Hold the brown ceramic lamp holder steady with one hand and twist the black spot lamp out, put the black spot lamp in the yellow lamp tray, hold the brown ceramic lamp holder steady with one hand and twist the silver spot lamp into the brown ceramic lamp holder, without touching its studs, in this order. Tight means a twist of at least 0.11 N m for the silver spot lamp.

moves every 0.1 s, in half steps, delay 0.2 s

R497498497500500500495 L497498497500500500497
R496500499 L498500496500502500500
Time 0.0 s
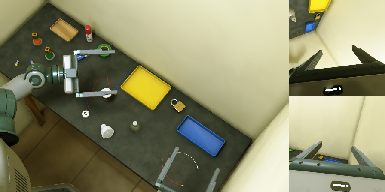C567 R538811330547507588588504453128e438852246 L472819409599507510494464593128e335838361

R490502502499496501484 L501506493499506501489
R483506506497492500500 L507516487496514507500
R475512512496488502483 L512526481493522510489
R465518517492484503500 L516538474492532514500
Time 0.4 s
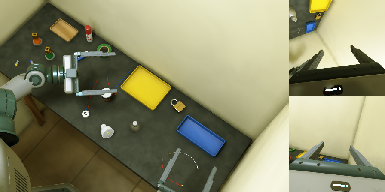C567 R537812330546508588589504454112e438852246 L473819408599508508495464593116e335837361

R457522520489482503484 L519548468491538519489
R450524519489478503500 L520554464491544522500
R447526519489478503484 L521556462492546523489
R447528516489476503500 L521558462492546523500
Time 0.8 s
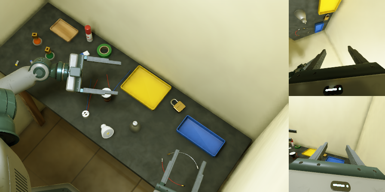C567 R532815333539512591592503461079e439852244 L475825405598515491513469594094e334834373

R445528515487476502488 L520558464494546524492
R444528513487476502500 L520558464495548526500
R442528512487476502495 L519558465498548526497
R445528509487476502500 L517558467501548525500
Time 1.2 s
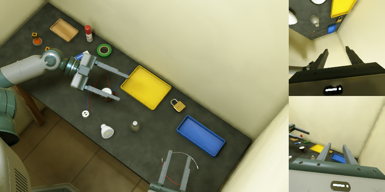C567 R524819336527518594596502472051e441852241 L479835400591526467539476589075e338829390

R444528508487476502500 L516558468504548525500
R446528505487476502500 L516558468504548525500
R445528503486476501500 L514558470507548525500
R445528501486476501500 L512558473507548525500
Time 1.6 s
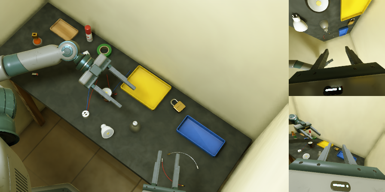C567 R515824337515525596599501484046e443852237 L483844395575537445563483575072e349825407

R445526498487476499500 L510558474508548524500e607480567
R445526495487474499500 L511558477511546524500e612484555
R446526493487474499500 L509558478512546522500
R450524492487476499500 L506556481513544521500
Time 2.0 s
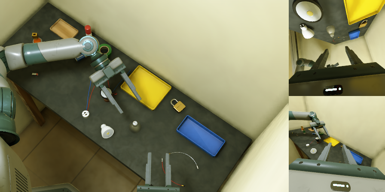C567 R507828338503532595600501496046e445851234 L485854390553547429582491556072e364822420

R454524493489480500500 L505554486512540517500
R463518493492484500500 L502546489510532512500
R471514493493486499500 L501536493507524510500
R480506495 L500524494506514505500
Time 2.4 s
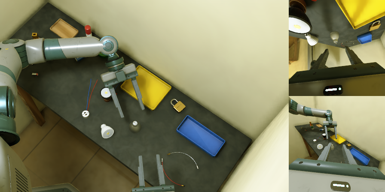C567 R500832337492538592600500508046e447851231 L487863388531555422594498535072e380820426

L498512496504508504500
R494500497
hold
hold
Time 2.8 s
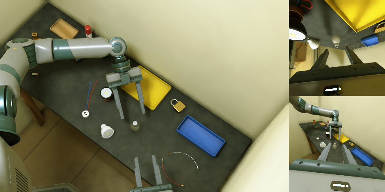C567 R497834336488541591599500513046e448850229 L487867387522558422596500527072e388820427

L499498499
hold
hold
R497496494 L497496497
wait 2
R497498497
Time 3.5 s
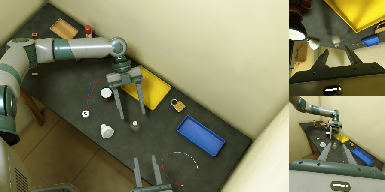C567 R497834336488541590599500513046e449850229 L487867387522559422596500527072e388820427

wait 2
L500504494
L500512492500502500500
L502524486500504500500
L505536480501508499500
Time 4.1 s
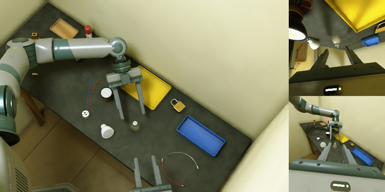C567 R497834336488541590599500513046e448850229 L487867387522559422596500527072e388820427

L508548474501510499500
L507554471501510499500
L507552471500510500500
L505546474
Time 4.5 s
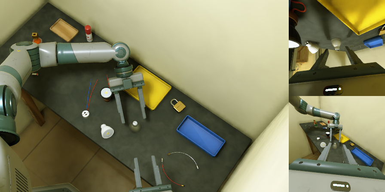C567 R497834336488541590599500513046e448850229 L488873384519559421597500523072e391823425

L505536480
L502526483501502499500
L500518489
L500510492
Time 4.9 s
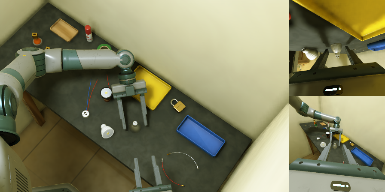C567 R497834336488541590599500513046e448850229 L489881380516558420598500519072e395826422

L498506496
hold
hold
L499498499500500500471
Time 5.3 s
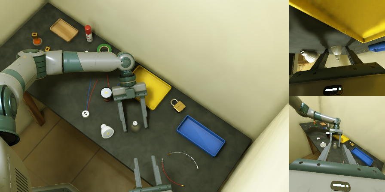C567 R497834336488541591599500513046e448850229 L489883379516559421598499519072e396827420

hold
hold
hold
hold
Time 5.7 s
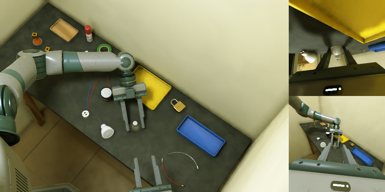C567 R497834336488541590599500513046e448850229 L489883380516559420598500519049e396827420

L500498497500500500491
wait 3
L499494499504500501500
L499490499507500501500
L501482501514498502500
L504478501523496505500
L509476503531492507500
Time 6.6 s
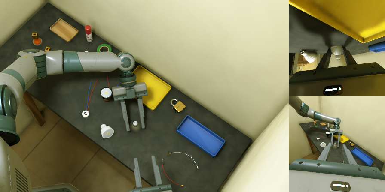C567 R497834336488541590599500513046e448850229 L489882379515560421598500519049e396827421

L513476504541490508500
L516476504546488510500
L519478506548488510500
L519482506550488511500
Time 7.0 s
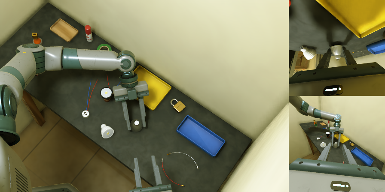C567 R497834336488541591599500513046e448850229 L491880380515571431598501522049e396823425

L520484508549488512500
L521486506550488514500
L523488508550488514500
L523490508551488515500
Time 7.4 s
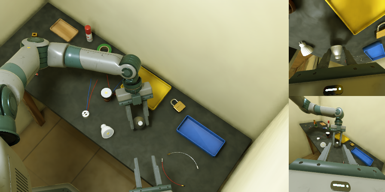C567 R497834336488541591599500513046e448850229 L494877381513587453596501528049e401819428

L524490509550488517500
L524492509550488517500
L524492509549488518500
L524494509549488518500
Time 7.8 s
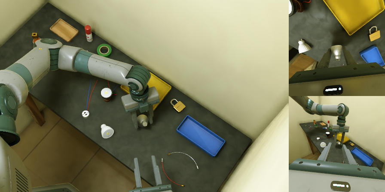C567 R497834336488541590599500513046e448850229 L497876383507597478594501534049e413820426

L523494508549488518500
L523496508550488519500e607492452
L523496508549488521500e609482454
L523498508547488522500e615462462
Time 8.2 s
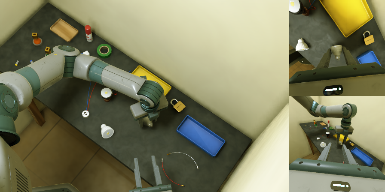C567 R497834336488541590599500513046e448850229 L501876385497600504591501541049e428821419

L524500506547488522500e622440469
L523500508547488522500e629420470
L522502509546488524500e632414461
L520502511546488524500e627418446
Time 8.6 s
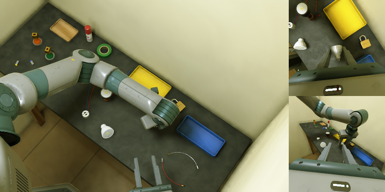C567 R497834336488541590599500513046e448850229 L505876386484595528588501547049e445817414

L520504511545488525500e621428429
L519506509545488525500e613440411
L519508509543488524500e602456396
L517510508540490524500e587472387
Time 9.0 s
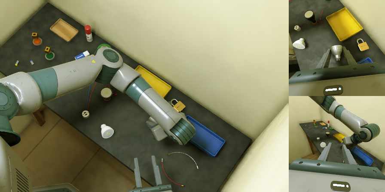C567 R497834336488541590599500513046e448850229 L508877387469582549585501552049e465805407

L517510505536490520500e568488386
L514508505529494516500e549500398
L511506502520496511500e532508418
L506504503513498507500e518508446
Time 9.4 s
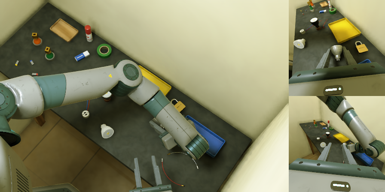C567 R497834336488541591599500513046e448850229 L511880389455563562581501558049e479799391

hold
hold
hold
hold
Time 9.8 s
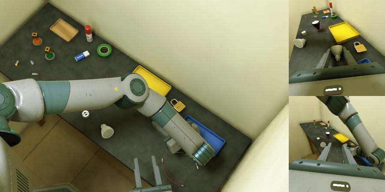C567 R497834336488541591599500513046e448850229 L513881389450555567580500560049e483800382

hold
L497500497
hold
L497504497
L499506499
L499506499
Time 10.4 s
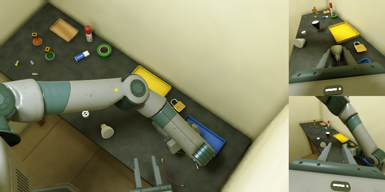C567 R497834336488541591599500513046e448850229 L513881389450555567580500560049e483800381

L499504499500500500518
L499504499
hold
hold
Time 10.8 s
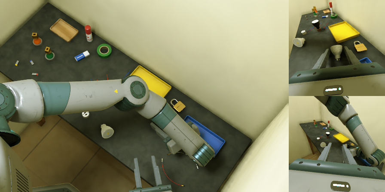C567 R497834336488541591599500513046e448850229 L513882389450555567580500560067e484801380

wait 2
L496490502499502499500
L493478502494504497500
L489460506488508492500
L485444508481512488500e484452597
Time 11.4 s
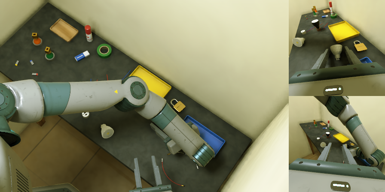C567 R497834336488541591599500513046e448850229 L513883389450555567580500560067e483801380

L476430514474518484500e478422624
L468420517468520481503e465408637
L460414520463524482500
L454412523460524482500
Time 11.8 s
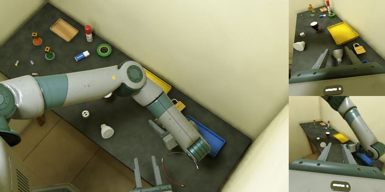C567 R497834336488541591599500513046e448850229 L511876390458563565584500554067e481794394

L449414526458526483500
R497498500 L446416526458526483500
R495496509 L444418527458526486500
R489492520500498500500 L442420528457526487503
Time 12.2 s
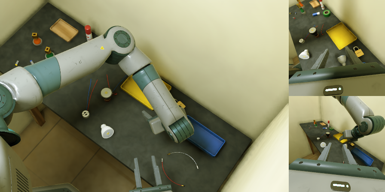C567 R497834336488541591599500513046e448850229 L505863394474579556591500542070e470781417

R477488542499496499500 L442420528456526489500e371432609
R467484562497494500500 L440422529456526489500e361434600
R455480587496492499500 L439422530456526492500e353434590
R447474604496490499500 L437422529456528492500
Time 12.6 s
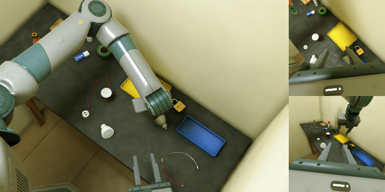C567 R496833339487541590599500514046e449850231 L497851398488591539596500529073e452771435

R442472615496488499500 L436424531456528494500
R441470620496488499500 L436426528455528496500
R441470620496488499500e538470579 L435426529453526497500
R441468620496490499500e556462563 L435426529453526500500
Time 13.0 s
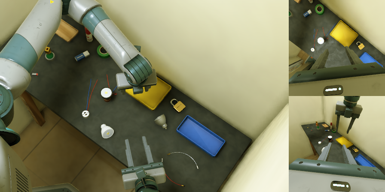C567 R488830354483543589598500519046e450848243 L487839403497598518599500514073e428761448

R439470618496490499500e568454556 L433426531453526500500
R439470618496490499500e574446555 L435426529455528502500
R439472618496488499500e576438560 L433428531453528503500
R442472615496490499500e572434564 L433430531455526504500
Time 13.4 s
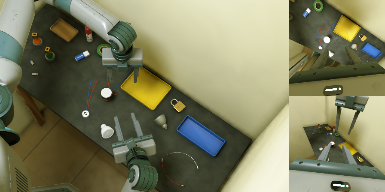C567 R479826373478545586597500525046e457843255 L477828408499600493600501499073e404754454

R447474604496490499500e569432558 L437434529459524506500
R455478587499492499500e564432549 L443442526465522505500
R465484563499494499500e547446538 L455454519475516504500
R477488542e528464529 L466466513482512505500
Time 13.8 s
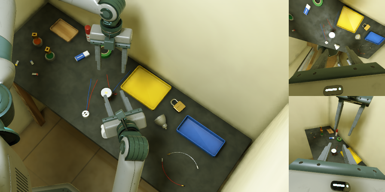C567 R470822391473548584595500531046e468834264 L467818413495595470599500485073e388750454

R485492522500498500500 L479480505
hold
hold
R499496499
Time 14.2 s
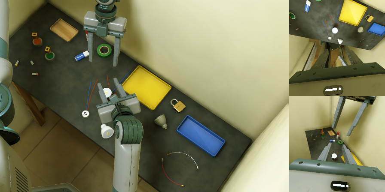C567 R465820400471549582594500533046e473827269 L461812415491591459597500478073e383749453

hold
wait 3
R497504497 L497502497
R497514497e499514504 L497512497e503516500
R497528497e499528504 L497526497e503532500
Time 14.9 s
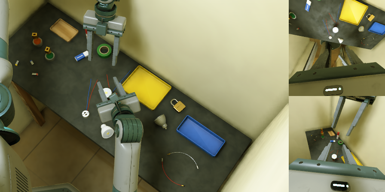C567 R465820400471549582594500534046e474826270 L461812416490590459597500477073e383749453

R499542499e500542503 L497542497e503546500
R499554499e499552501 L500554497e503552500
R499564499e497558500 L499564499e503556500
R498562496e499560501 L499562499e503558500
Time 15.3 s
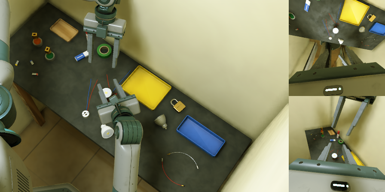C567 R465824400471549582594500533046e473830270 L460816416490590459597500477073e383752453

R498562496e499560501 L499560499e501560501
R497558497e500558503 L498558496e501560501
R497558497e500558503 L498558496e503560500
R499558499e499558504 L498558496e503560500
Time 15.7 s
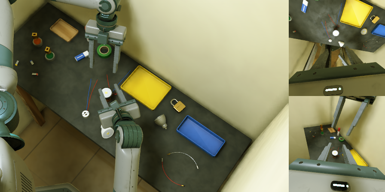C567 R465834400471549582594500534046e473839269 L461827416490590459597500477073e383761453

R499556499e502556504 L499556499e503560500
R499556499e500556503 L499556499e501560501
R497556497e500556503 L499556499e501558501
R497554497e500556503 L497554497e501558501
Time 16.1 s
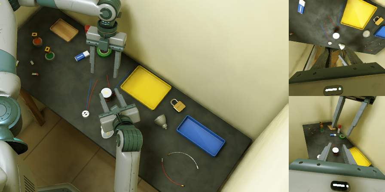C567 R465844400471549582594500533046e473849269 L461836416490590459597500477073e383770453

R498554496e500556503 L497554497e501558501
R500552497e502554504 L497552497e501558501
R499554499e500556503 L499554499e503558500
R499556499e500556503 L500554497e503558500
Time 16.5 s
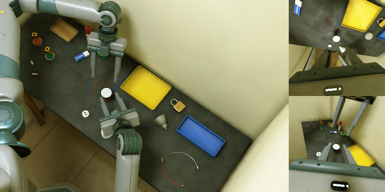C567 R465853400471548582594500533046e473857269 L461845416490590459597500477073e383779453

R499556499e500556503 L500556497e503560500
R499554499e500556503 L498554496e503558500
R499552499e502554504 L499552499e500558500
R497544497e503552506 L499546499e500558500
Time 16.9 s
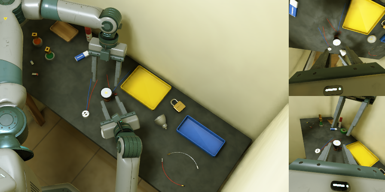C567 R465862400471548582594500533046e473866269 L461854416490590459597500477073e383788453

R497534497e504544507 L499536499e500550500
R497520497 Le500534500
hold
L497502497
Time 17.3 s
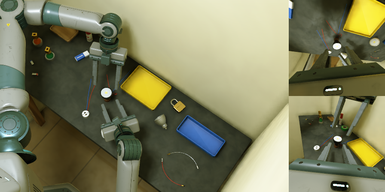C567 R465869400471548582594500533046e473875270 L461861416490591459597500477073e383797453

hold
hold
hold
R497506506500498500500e506494503 L498504496
R495512512e510488504 L498510493
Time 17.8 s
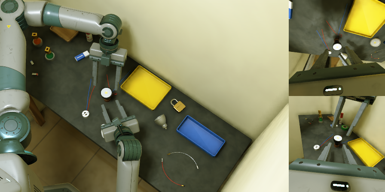C567 R465869400471548582594500533046e473877270 L461862416490590459597500477073e383799453

R491524527500496500500e516480509 L497520489
R486536539500494500500e511480518 L498530485
R482546549500494500500e515472525 L498536485501500499500
R481550553500494500500e524462527 L499538483
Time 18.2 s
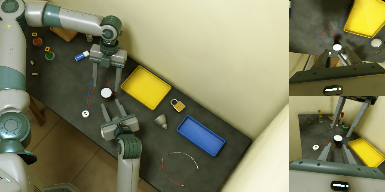C567 R464872403470549582594500535046e475875270 L460864415490590459597500477073e383799453

R483546550500494500500e526460525 L498532485
R487538540e518468525 L497524486
R491526527e511476518 L497516489
R493514516e509482511
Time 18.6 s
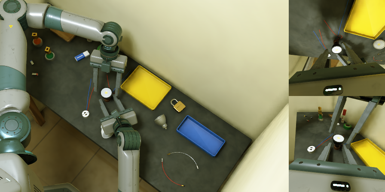C567 R461879411466549581592500538046e478870274 L461869413490591459597500477073e384799453

Re507488507 L497504494
hold
hold
R499500499500500500476 L499498499500500500471
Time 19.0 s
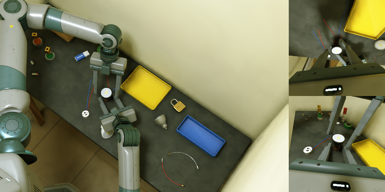C567 R460882414466548581592500539046e479867276 L460871412490591459597500477073e384799453

hold
R497498497
R497498497
hold
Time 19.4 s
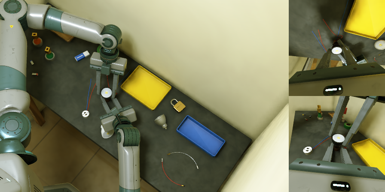C567 R460882414466549581592500539027e480867276 L460871412490591459597500477049e384799453

R497498497501500499492
L499498499500500500490
hold
hold
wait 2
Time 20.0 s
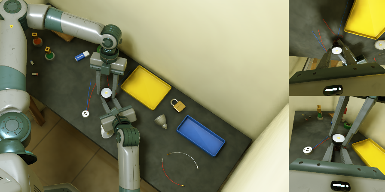C567 R460882414466548581592500538027e480867276 L460871412490591459597500477049e384799453

L499498499500496500500
L499498499500490500500
L499498499500480500500
L499498499500472500500
L500498497500462500500
R499498499500500500500 L500498497500456500500
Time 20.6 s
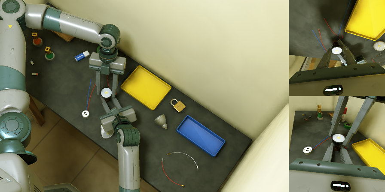C567 R460882414466548581592500539027e480867276 L460871412493591458598500483049e382799453

L501498499500452500500
L501498499500450500500
L501498499500448500500
L501498499500448500500e456494492
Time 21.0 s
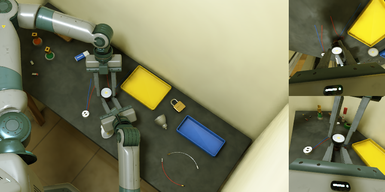C567 R460882414466548581592500539027e480867276 L460871412503591458600500506049e376797452

L501498499500448500500
L501498499500450500500
L501498499500450500500
L501498499500450500500
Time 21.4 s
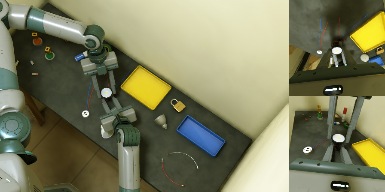C567 R460882414466548581592500539027e480867276 L461871412514591460594500533049e369796451

L500498500500450500500
R497498497 L500498500500450500500
L500498500500454500500
L499498499500460500500e477498492
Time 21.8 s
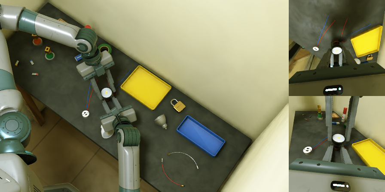C567 R460882414466548581592500539027e480867276 L461871412525591466582499557049e363794449

L499496499500470500500
L499494499500480500500
L499490499
L499486499
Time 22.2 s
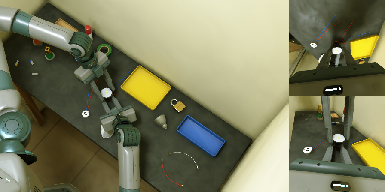C567 R460882414466548581592501539027e480867276 L461871412531591471568499573049e359793447

L499484499500498500500
L499484499
L499486499
hold
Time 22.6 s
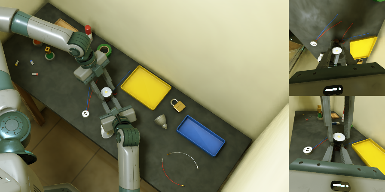C567 R460882414466548581592500539027e479867276 L461870412532591472566500575049e358793447

L500492497
hold
hold
hold
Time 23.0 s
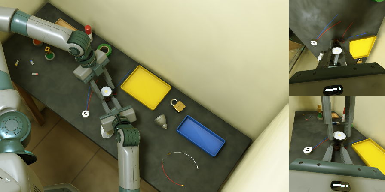C567 R460882414466548581592500539027e479867276 L461868412532591472566500575049e357793447

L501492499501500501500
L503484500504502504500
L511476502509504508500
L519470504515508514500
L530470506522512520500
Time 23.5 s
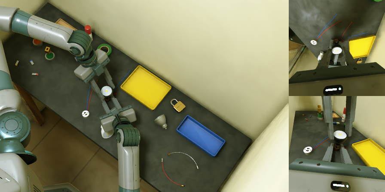C567 R460882414466548581592500539027e479867276 L462867412531591473566500575049e358793447

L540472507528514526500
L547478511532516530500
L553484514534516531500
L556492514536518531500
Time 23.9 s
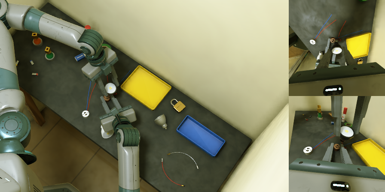C567 R460882414466548581592500539027e479867276 L466863414519596481571500571049e370795451

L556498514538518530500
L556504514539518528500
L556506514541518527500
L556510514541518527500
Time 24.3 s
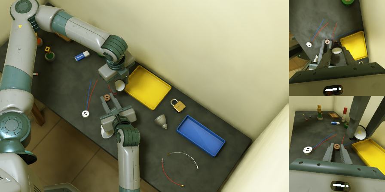C567 R460882414466548581592500539027e479867276 L475862416501600498577500563049e395800454

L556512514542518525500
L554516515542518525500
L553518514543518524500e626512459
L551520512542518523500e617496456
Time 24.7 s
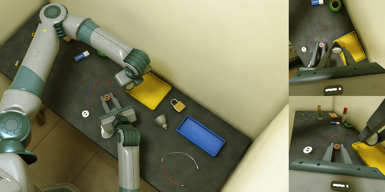C567 R460882414466548581592500539027e479867276 L484864419487597519583500556049e418805451

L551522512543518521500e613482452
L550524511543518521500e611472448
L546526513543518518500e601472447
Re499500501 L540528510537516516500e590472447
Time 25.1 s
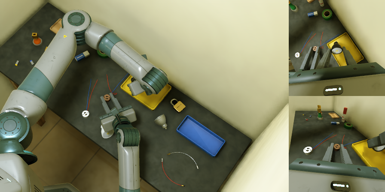C567 R460882414466548581592500539027e480867276 L492868421477588541588500548049e437805445

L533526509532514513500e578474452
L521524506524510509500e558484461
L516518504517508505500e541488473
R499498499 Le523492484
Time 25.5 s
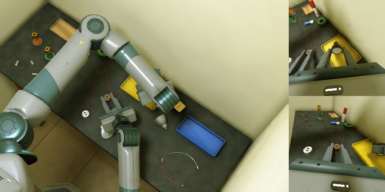C567 R460882414466548581592500539027e479867276 L498873423474576560592500540049e452801438

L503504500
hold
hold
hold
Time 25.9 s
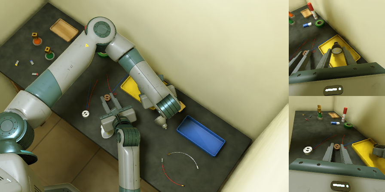C567 R460882414466548581592500539027e479867276 L500875424474572564593500538049e457799434

hold
L499500499
Re502498504 L499502499e507492496
L499508499e511490491
L500512497e510488493
L500514497e510496493
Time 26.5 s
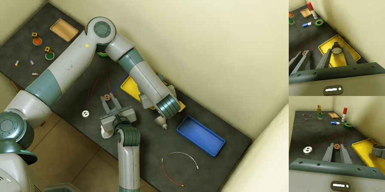C567 R460882414466548581592500539027e479867276 L500876424474572564593500538049e457799434

L500516497e510504493
L499514499e507508496
L499510499500500500515e504506496
hold
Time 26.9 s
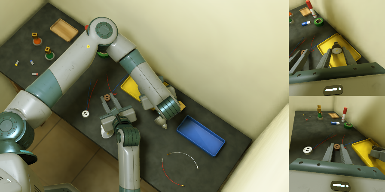C567 R460882414466548581592500539027e480867276 L500878424474572565593500538049e459798433

hold
hold
L499498499
hold
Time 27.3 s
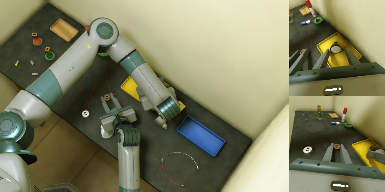C567 R460882414466548581592500539027e479866276 L500879424474572564593500538064e459798433

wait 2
L498494496
L498488493
Re500500503 L501478487e510480493
L504468481499498499500e514466488
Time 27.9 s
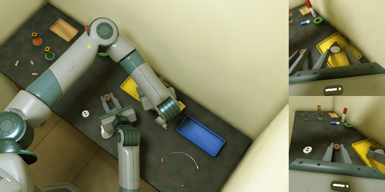C567 R460882414466548581592500539027e479866276 L500880424474572564593500538064e459798433

Re503502503 L506462476491498497500e505460494
L506460473484496493503e489462506
L505462472476496491500
L505464474468494487500
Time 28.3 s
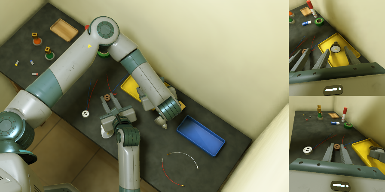C567 R460882414466548581592500539027e479866276 L501876422474573564592499538064e460794432

L503470476460492484500
L502476474457492482503
L503478473455492480500
L505480472454492479500
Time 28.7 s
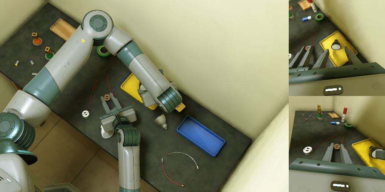C567 R460882414466548581592500539027e480867276 L502871418478583551591500541067e455790436

L506482470454492479500
L505484469454492479500
L505486469455490478500
L503486467455490478503
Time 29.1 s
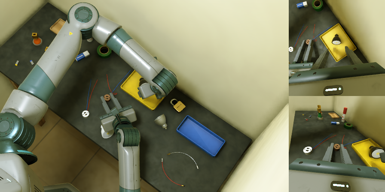C567 R460882414466548581592500539027e480867276 L503868414486595529590500545070e443790442

L504488466454490476500
L504488466455492475500
L504490466455492475500
L506490464455492475500
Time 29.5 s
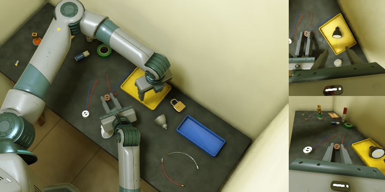C567 R460882414466548581592500539027e480867276 L504866409497600505587500549073e432792447

L507492466455492475500
L507492466457492473500
L507496466457492473500
L506496467457492473500
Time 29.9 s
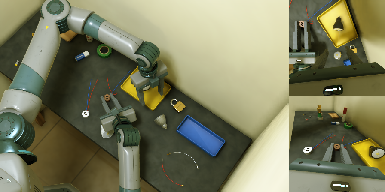C567 R460882414466548581592500539027e480867276 L505865404511598482585500553073e420796451

L506500467457490473500
L507502469458490472500
L509506473462492473500
L508506477465492476500
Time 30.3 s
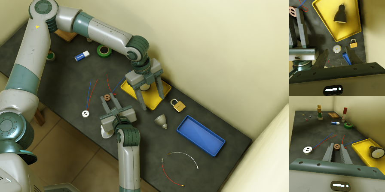C567 R460882414466548581592500539027e480867276 L506865399526589461583501556073e409799453

L506506481474494481500
L504506487483494486500
L503504491
L501500496496498496500
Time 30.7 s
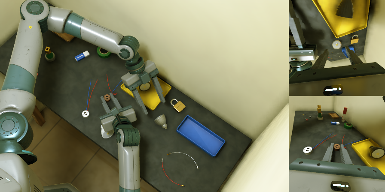C567 R460882414466548581592500539027e480867276 L508867396539576447580501560073e401802454

hold
L499498499499500499500
hold
hold
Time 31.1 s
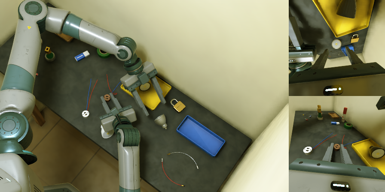C567 R460882414466548581592500539027e480867276 L508867395542572445579500561073e399802454

hold
L500504494
L502512489
L508526483
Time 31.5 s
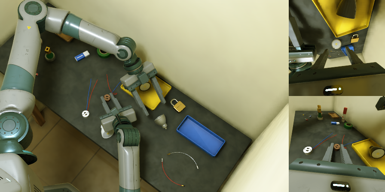C567 R460882414466548581592500539027e480867276 L508867395542572445579500561073e399802454

L512538478
L515546475500498500500
L515550473e535508497
L512546476e534506496
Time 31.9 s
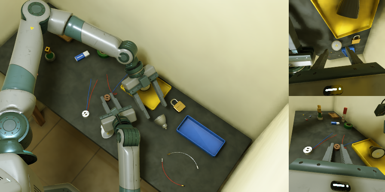C567 R460882414466548581592500539027e480867276 L510872393542572445579500561073e401803454

L511534480
L508524486
L504514490
hold
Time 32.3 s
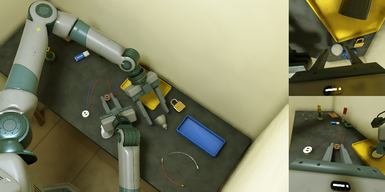C567 R460882414466548581592500539027e480867276 L512879390543572445579500561073e406804453

hold
hold
L499498499500500500470
hold
hold
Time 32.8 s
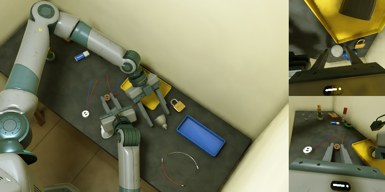C567 R460882414466548581592500539027e480867276 L513880389543572445579500561073e408804453

L498498496
hold
L498498496500500500491
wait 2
L497488500501500499500
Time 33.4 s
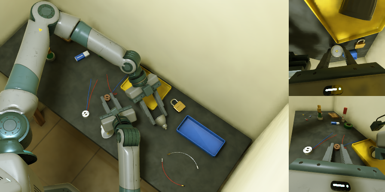C567 R460882414466548581592500539027e480867276 L513880389543571445579501561049e408804453

L497478500503502497500
L496460502507506493500
L496448502511512488500
L494438503516520485500
L492432503521526481500
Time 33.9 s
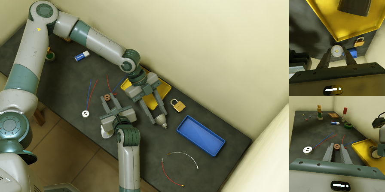C567 R460882414466548581592500539027e480867276 L512877389543572445580498560049e407804453

L490434502525532476500
L489436500526534475500
L489442503527536476500
L486444503527538476500
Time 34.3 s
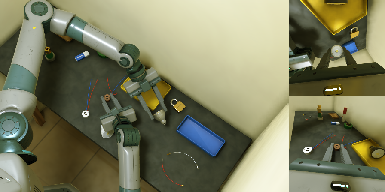C567 R460882414466548581592500539027e480867276 L511867390543573448586483548049e404802454

L485446505527538476500
L482446505529538475500
L480446506527538476500
L479446508527538476500
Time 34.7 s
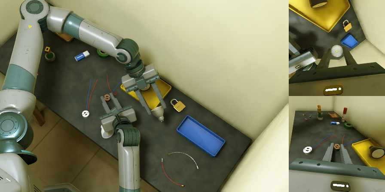C567 R460882414466548581592500539027e480867276 L509859391542576450591466526049e402800454

L478448509527540476500
L476450508529540478500
L473450508528540479500
L472452509528540479500
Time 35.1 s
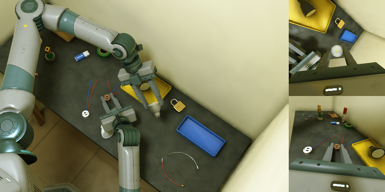C567 R460882414466548581592500539027e480867276 L506851392542578453588453501049e399799454

L471454511528540479500
L468454511528540479500
L466456513528540479500
L465458514526540481500
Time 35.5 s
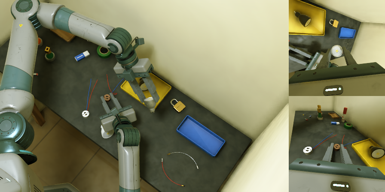C567 R460882414466548581592500539027e480867276 L502844394541580456580445475049e396798454

L462460514526542481500
L459462514526542481500
L458464516528542482500
L457468517528542482500
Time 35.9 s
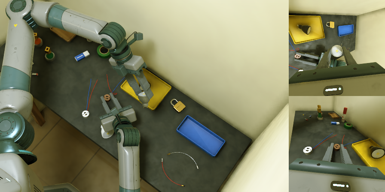C567 R460882414466548581592500539027e480867276 L497838396541582459566443451049e392797454

L455470519526542483500
L455474519526542483500
L454476517526542483500
L453480519526542483500
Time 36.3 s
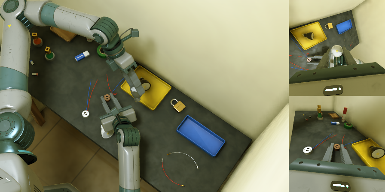C567 R460882414466548581592500539027e480867276 L491833399540584462547446430049e388797454

L451484520526544483500e463510498
L450488522526544483500e462512497
L448494520525544485500e460514496
Re500498503 L450498519526544486500e462516494
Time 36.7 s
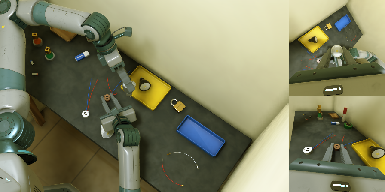C567 R460882414466548581592500539027e480867276 L483830402539585466524454414049e382798453

L450504519526544486500
L453508519526544486500
L453516519526544486500
L455522519525544488500
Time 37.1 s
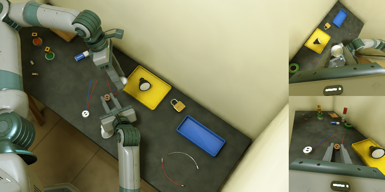C567 R460882414466548581592500539027e480867276 L476831406538587469499466406049e376800452

L457526517525544488500
L460532517525544488500
L462540514525544488500
L465548514524542489500e457518487
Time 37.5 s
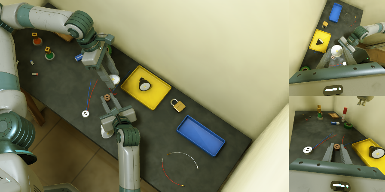C567 R460882414466548581592500539027e480867276 L469834408537589472475480405049e369802451

L468560511522538491500e457522487
L471570511518532492500
L476574508514524494500
L480570506508516497500
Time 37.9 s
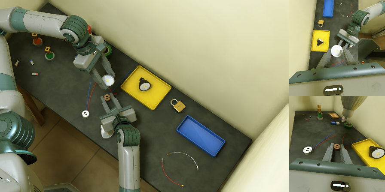C567 R460882414466548581592500539027e480867276 L464842411536590475454494412049e362805449

L487554502
L492538500503504500500
L496520499
hold
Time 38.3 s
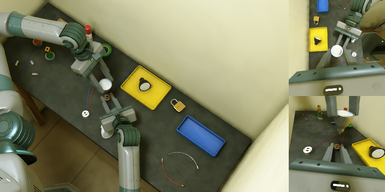C567 R460882414466548581592500539027e480867276 L461853412535591476446499416049e356806447

L499502499
hold
hold
hold
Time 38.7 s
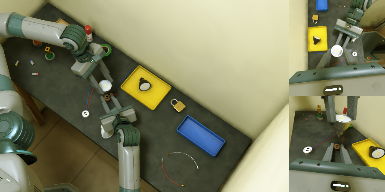C567 R460882414466548581592500539027e480867276 L461855412535591476445499416049e356806446

L499504499501500499500
L499514499
L499528499504502498500
L500540497
L498548496504504498500e496504499
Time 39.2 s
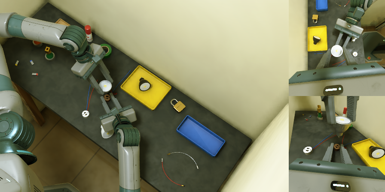C567 R460882414466548581592500539027e480867276 L461856412535591477445500416049e356806446

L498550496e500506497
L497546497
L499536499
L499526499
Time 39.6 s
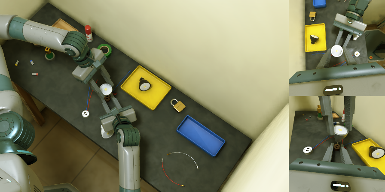C567 R460882414466548581592500539027e480867276 L461864412535591478444501417049e355806446

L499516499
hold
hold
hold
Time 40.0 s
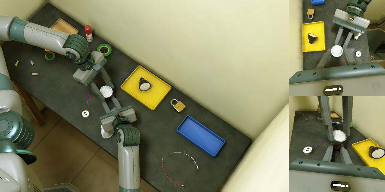C567 R460882414466548581592500539027e480866276 L461869412535591478444502417049e355806446

hold
L497498497500500497500
L497498497498500496500
L498498496493500490500
L500496497490500488500
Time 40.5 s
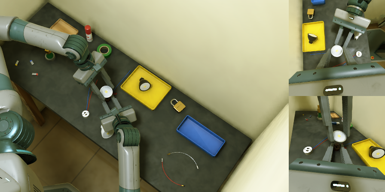C567 R460882414466548581592500539027e480866276 L461869412536591478444502417049e355806446

L500496497487500482500
L500496497487500482500
L500496497488500483500
L500496497492500488500
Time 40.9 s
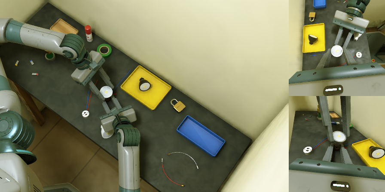C567 R460882414466548581592500539027e480866276 L461869412542587473444501417049e350808444

hold
L499496499498500496500
hold
L499498499
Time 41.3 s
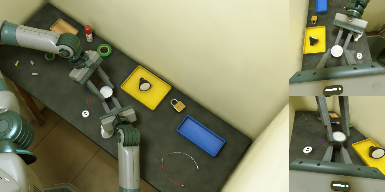C567 R460882414466548581592500539027e480866276 L461869412547583470444502417049e345809441

hold
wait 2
L500502497
L498504496
L498506496
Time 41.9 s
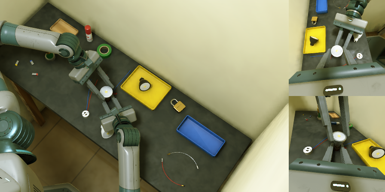C567 R460882414466548581592500539027e480866276 L462869412548582469444502417049e345810441

L497506497
L499506499
L499506499
L499506499
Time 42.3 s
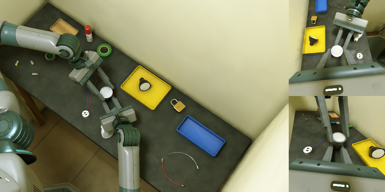C567 R460882414466548581592500539027e480866276 L461870412548583470444502417049e345809441

L499506499
L499506499
L499508499
L499498499
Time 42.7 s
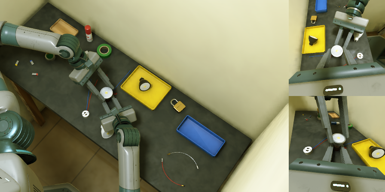C567 R460882414466548581592500539027e480866276 L461871412548582469444502417049e345809441

hold
hold
hold
hold
hold
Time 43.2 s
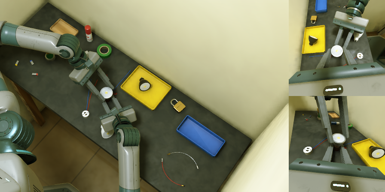C567 R460882414466548581592500539027e480866276 L462871412548582469444501417049e345809441

L500498497500504500500
L500498497500510500500
L498498496500520500500
L498498496500528500500
L498500496500536500500
L498500496500544500500
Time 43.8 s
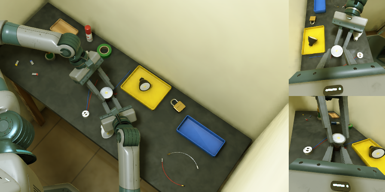C567 R460882414466548581592500539027e480866276 L461871412546582467440501420049e346809442

L498500496500548500500
L498500496501550499500e552496521
L498500496501552499500
L498500496501552499500
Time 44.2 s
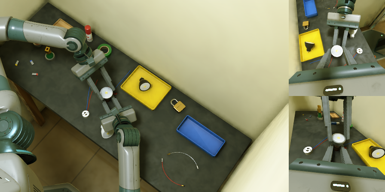C567 R460882414466548581592501539027e480866276 L461871412538582458424501434049e351808444

L498500496501552499500
L498500496501552499500
L498500496501552499500
L498500496500550500500
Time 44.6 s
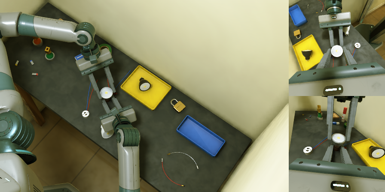C567 R460882414466548581592500539027e480866276 L461871411525582449409501458049e360807448

L497500497499548499500
L497500497500544497500
L497500497500540497500
L498500496501536499500
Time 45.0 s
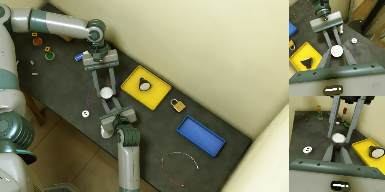C567 R460882414466548581592501538027e480866276 L461871411510582444401501484049e370804451

L498500496501530499500
L498500496501526499500
L498500496500520497500
L498500496500514497500
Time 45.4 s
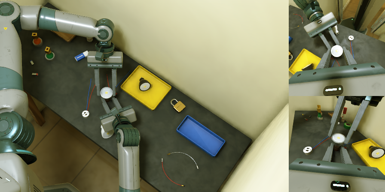C567 R460882414466548581592500538027e480866276 L461871411498582443400501504049e378802452

hold
hold
hold
hold
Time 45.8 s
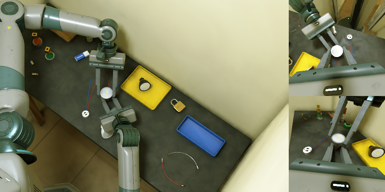C567 R460882414467548581593500538028e480867276 L461871411494582444401501512049e380802453

L498498496
L500496497500502500500
L500494497
hold
L497494497
L497494497
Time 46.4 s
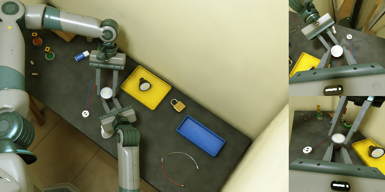C567 R460882414467548581593500538027e480867276 L461871411494582444401501512049e381802453

hold
hold
L500496497499502499507
hold
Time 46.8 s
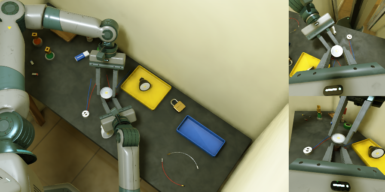C567 R460882414467548581593500538027e480866276 L460870411494583444401501512049e381802453

L500496497499502499510
L499496499500500500506
R499498499500500500508 L497498497500500500507
L497496497
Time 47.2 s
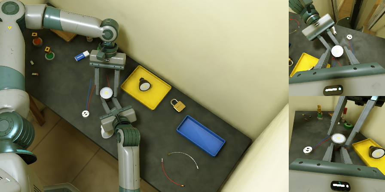C567 R460882414466548581592500539027e480866276 L461870411494582443401501513059e381802453

R500498497500500500510 L497490497500500500504
R500498497500500500508 L497480500
R500496494500500500506 L496466502503500500500
R502490489 L493446504507500498500
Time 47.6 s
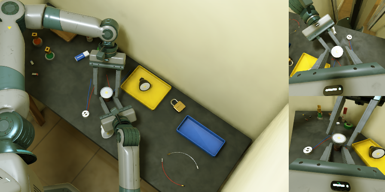C567 R460882414466548581592500539037e480866276 L461870411494582443401501513070e381802453

R505484480 L490428510513500498500
R509474470 L485416516517500497500
R513464460 L482414519521500498500e487506496
R519450447 L482428519518500498500
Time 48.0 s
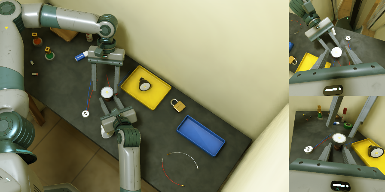C567 R461881412466549581592500539044e480866275 L460862412494584447401501513070e379802453

R523436437 L485444513515500498500
R524424433 L489464509
R523422434e542472455
R518434446
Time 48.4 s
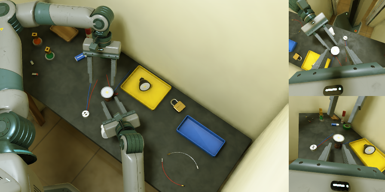C567 R464874405466549581592500538044e485866270 L457851415496589455401502513070e377802452

R513448460
R508468474
hold
hold
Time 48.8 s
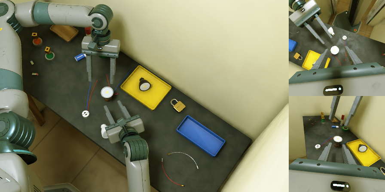C567 R467864397466549581592500538044e491862263 L457849415496590456401501513070e376802452

hold
hold
hold
hold
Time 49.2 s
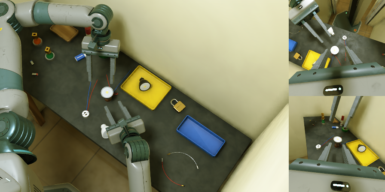C567 R468862396466549581592501539044e492861262 L457849416495590456401501513070e376802452

L498498496
hold
hold
hold
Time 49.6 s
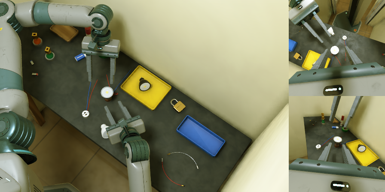C567 R468862396466549581592501539044e492861262 L457850415495590456401501513070e376802452

L500496497
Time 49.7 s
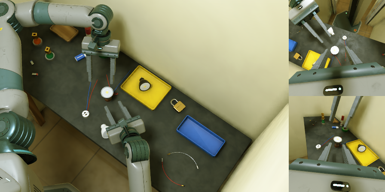C567 R468862396466549581592501539044e492861262 L457850415495590456401501513070e376802452

hold
hold
hold
R497498497
done
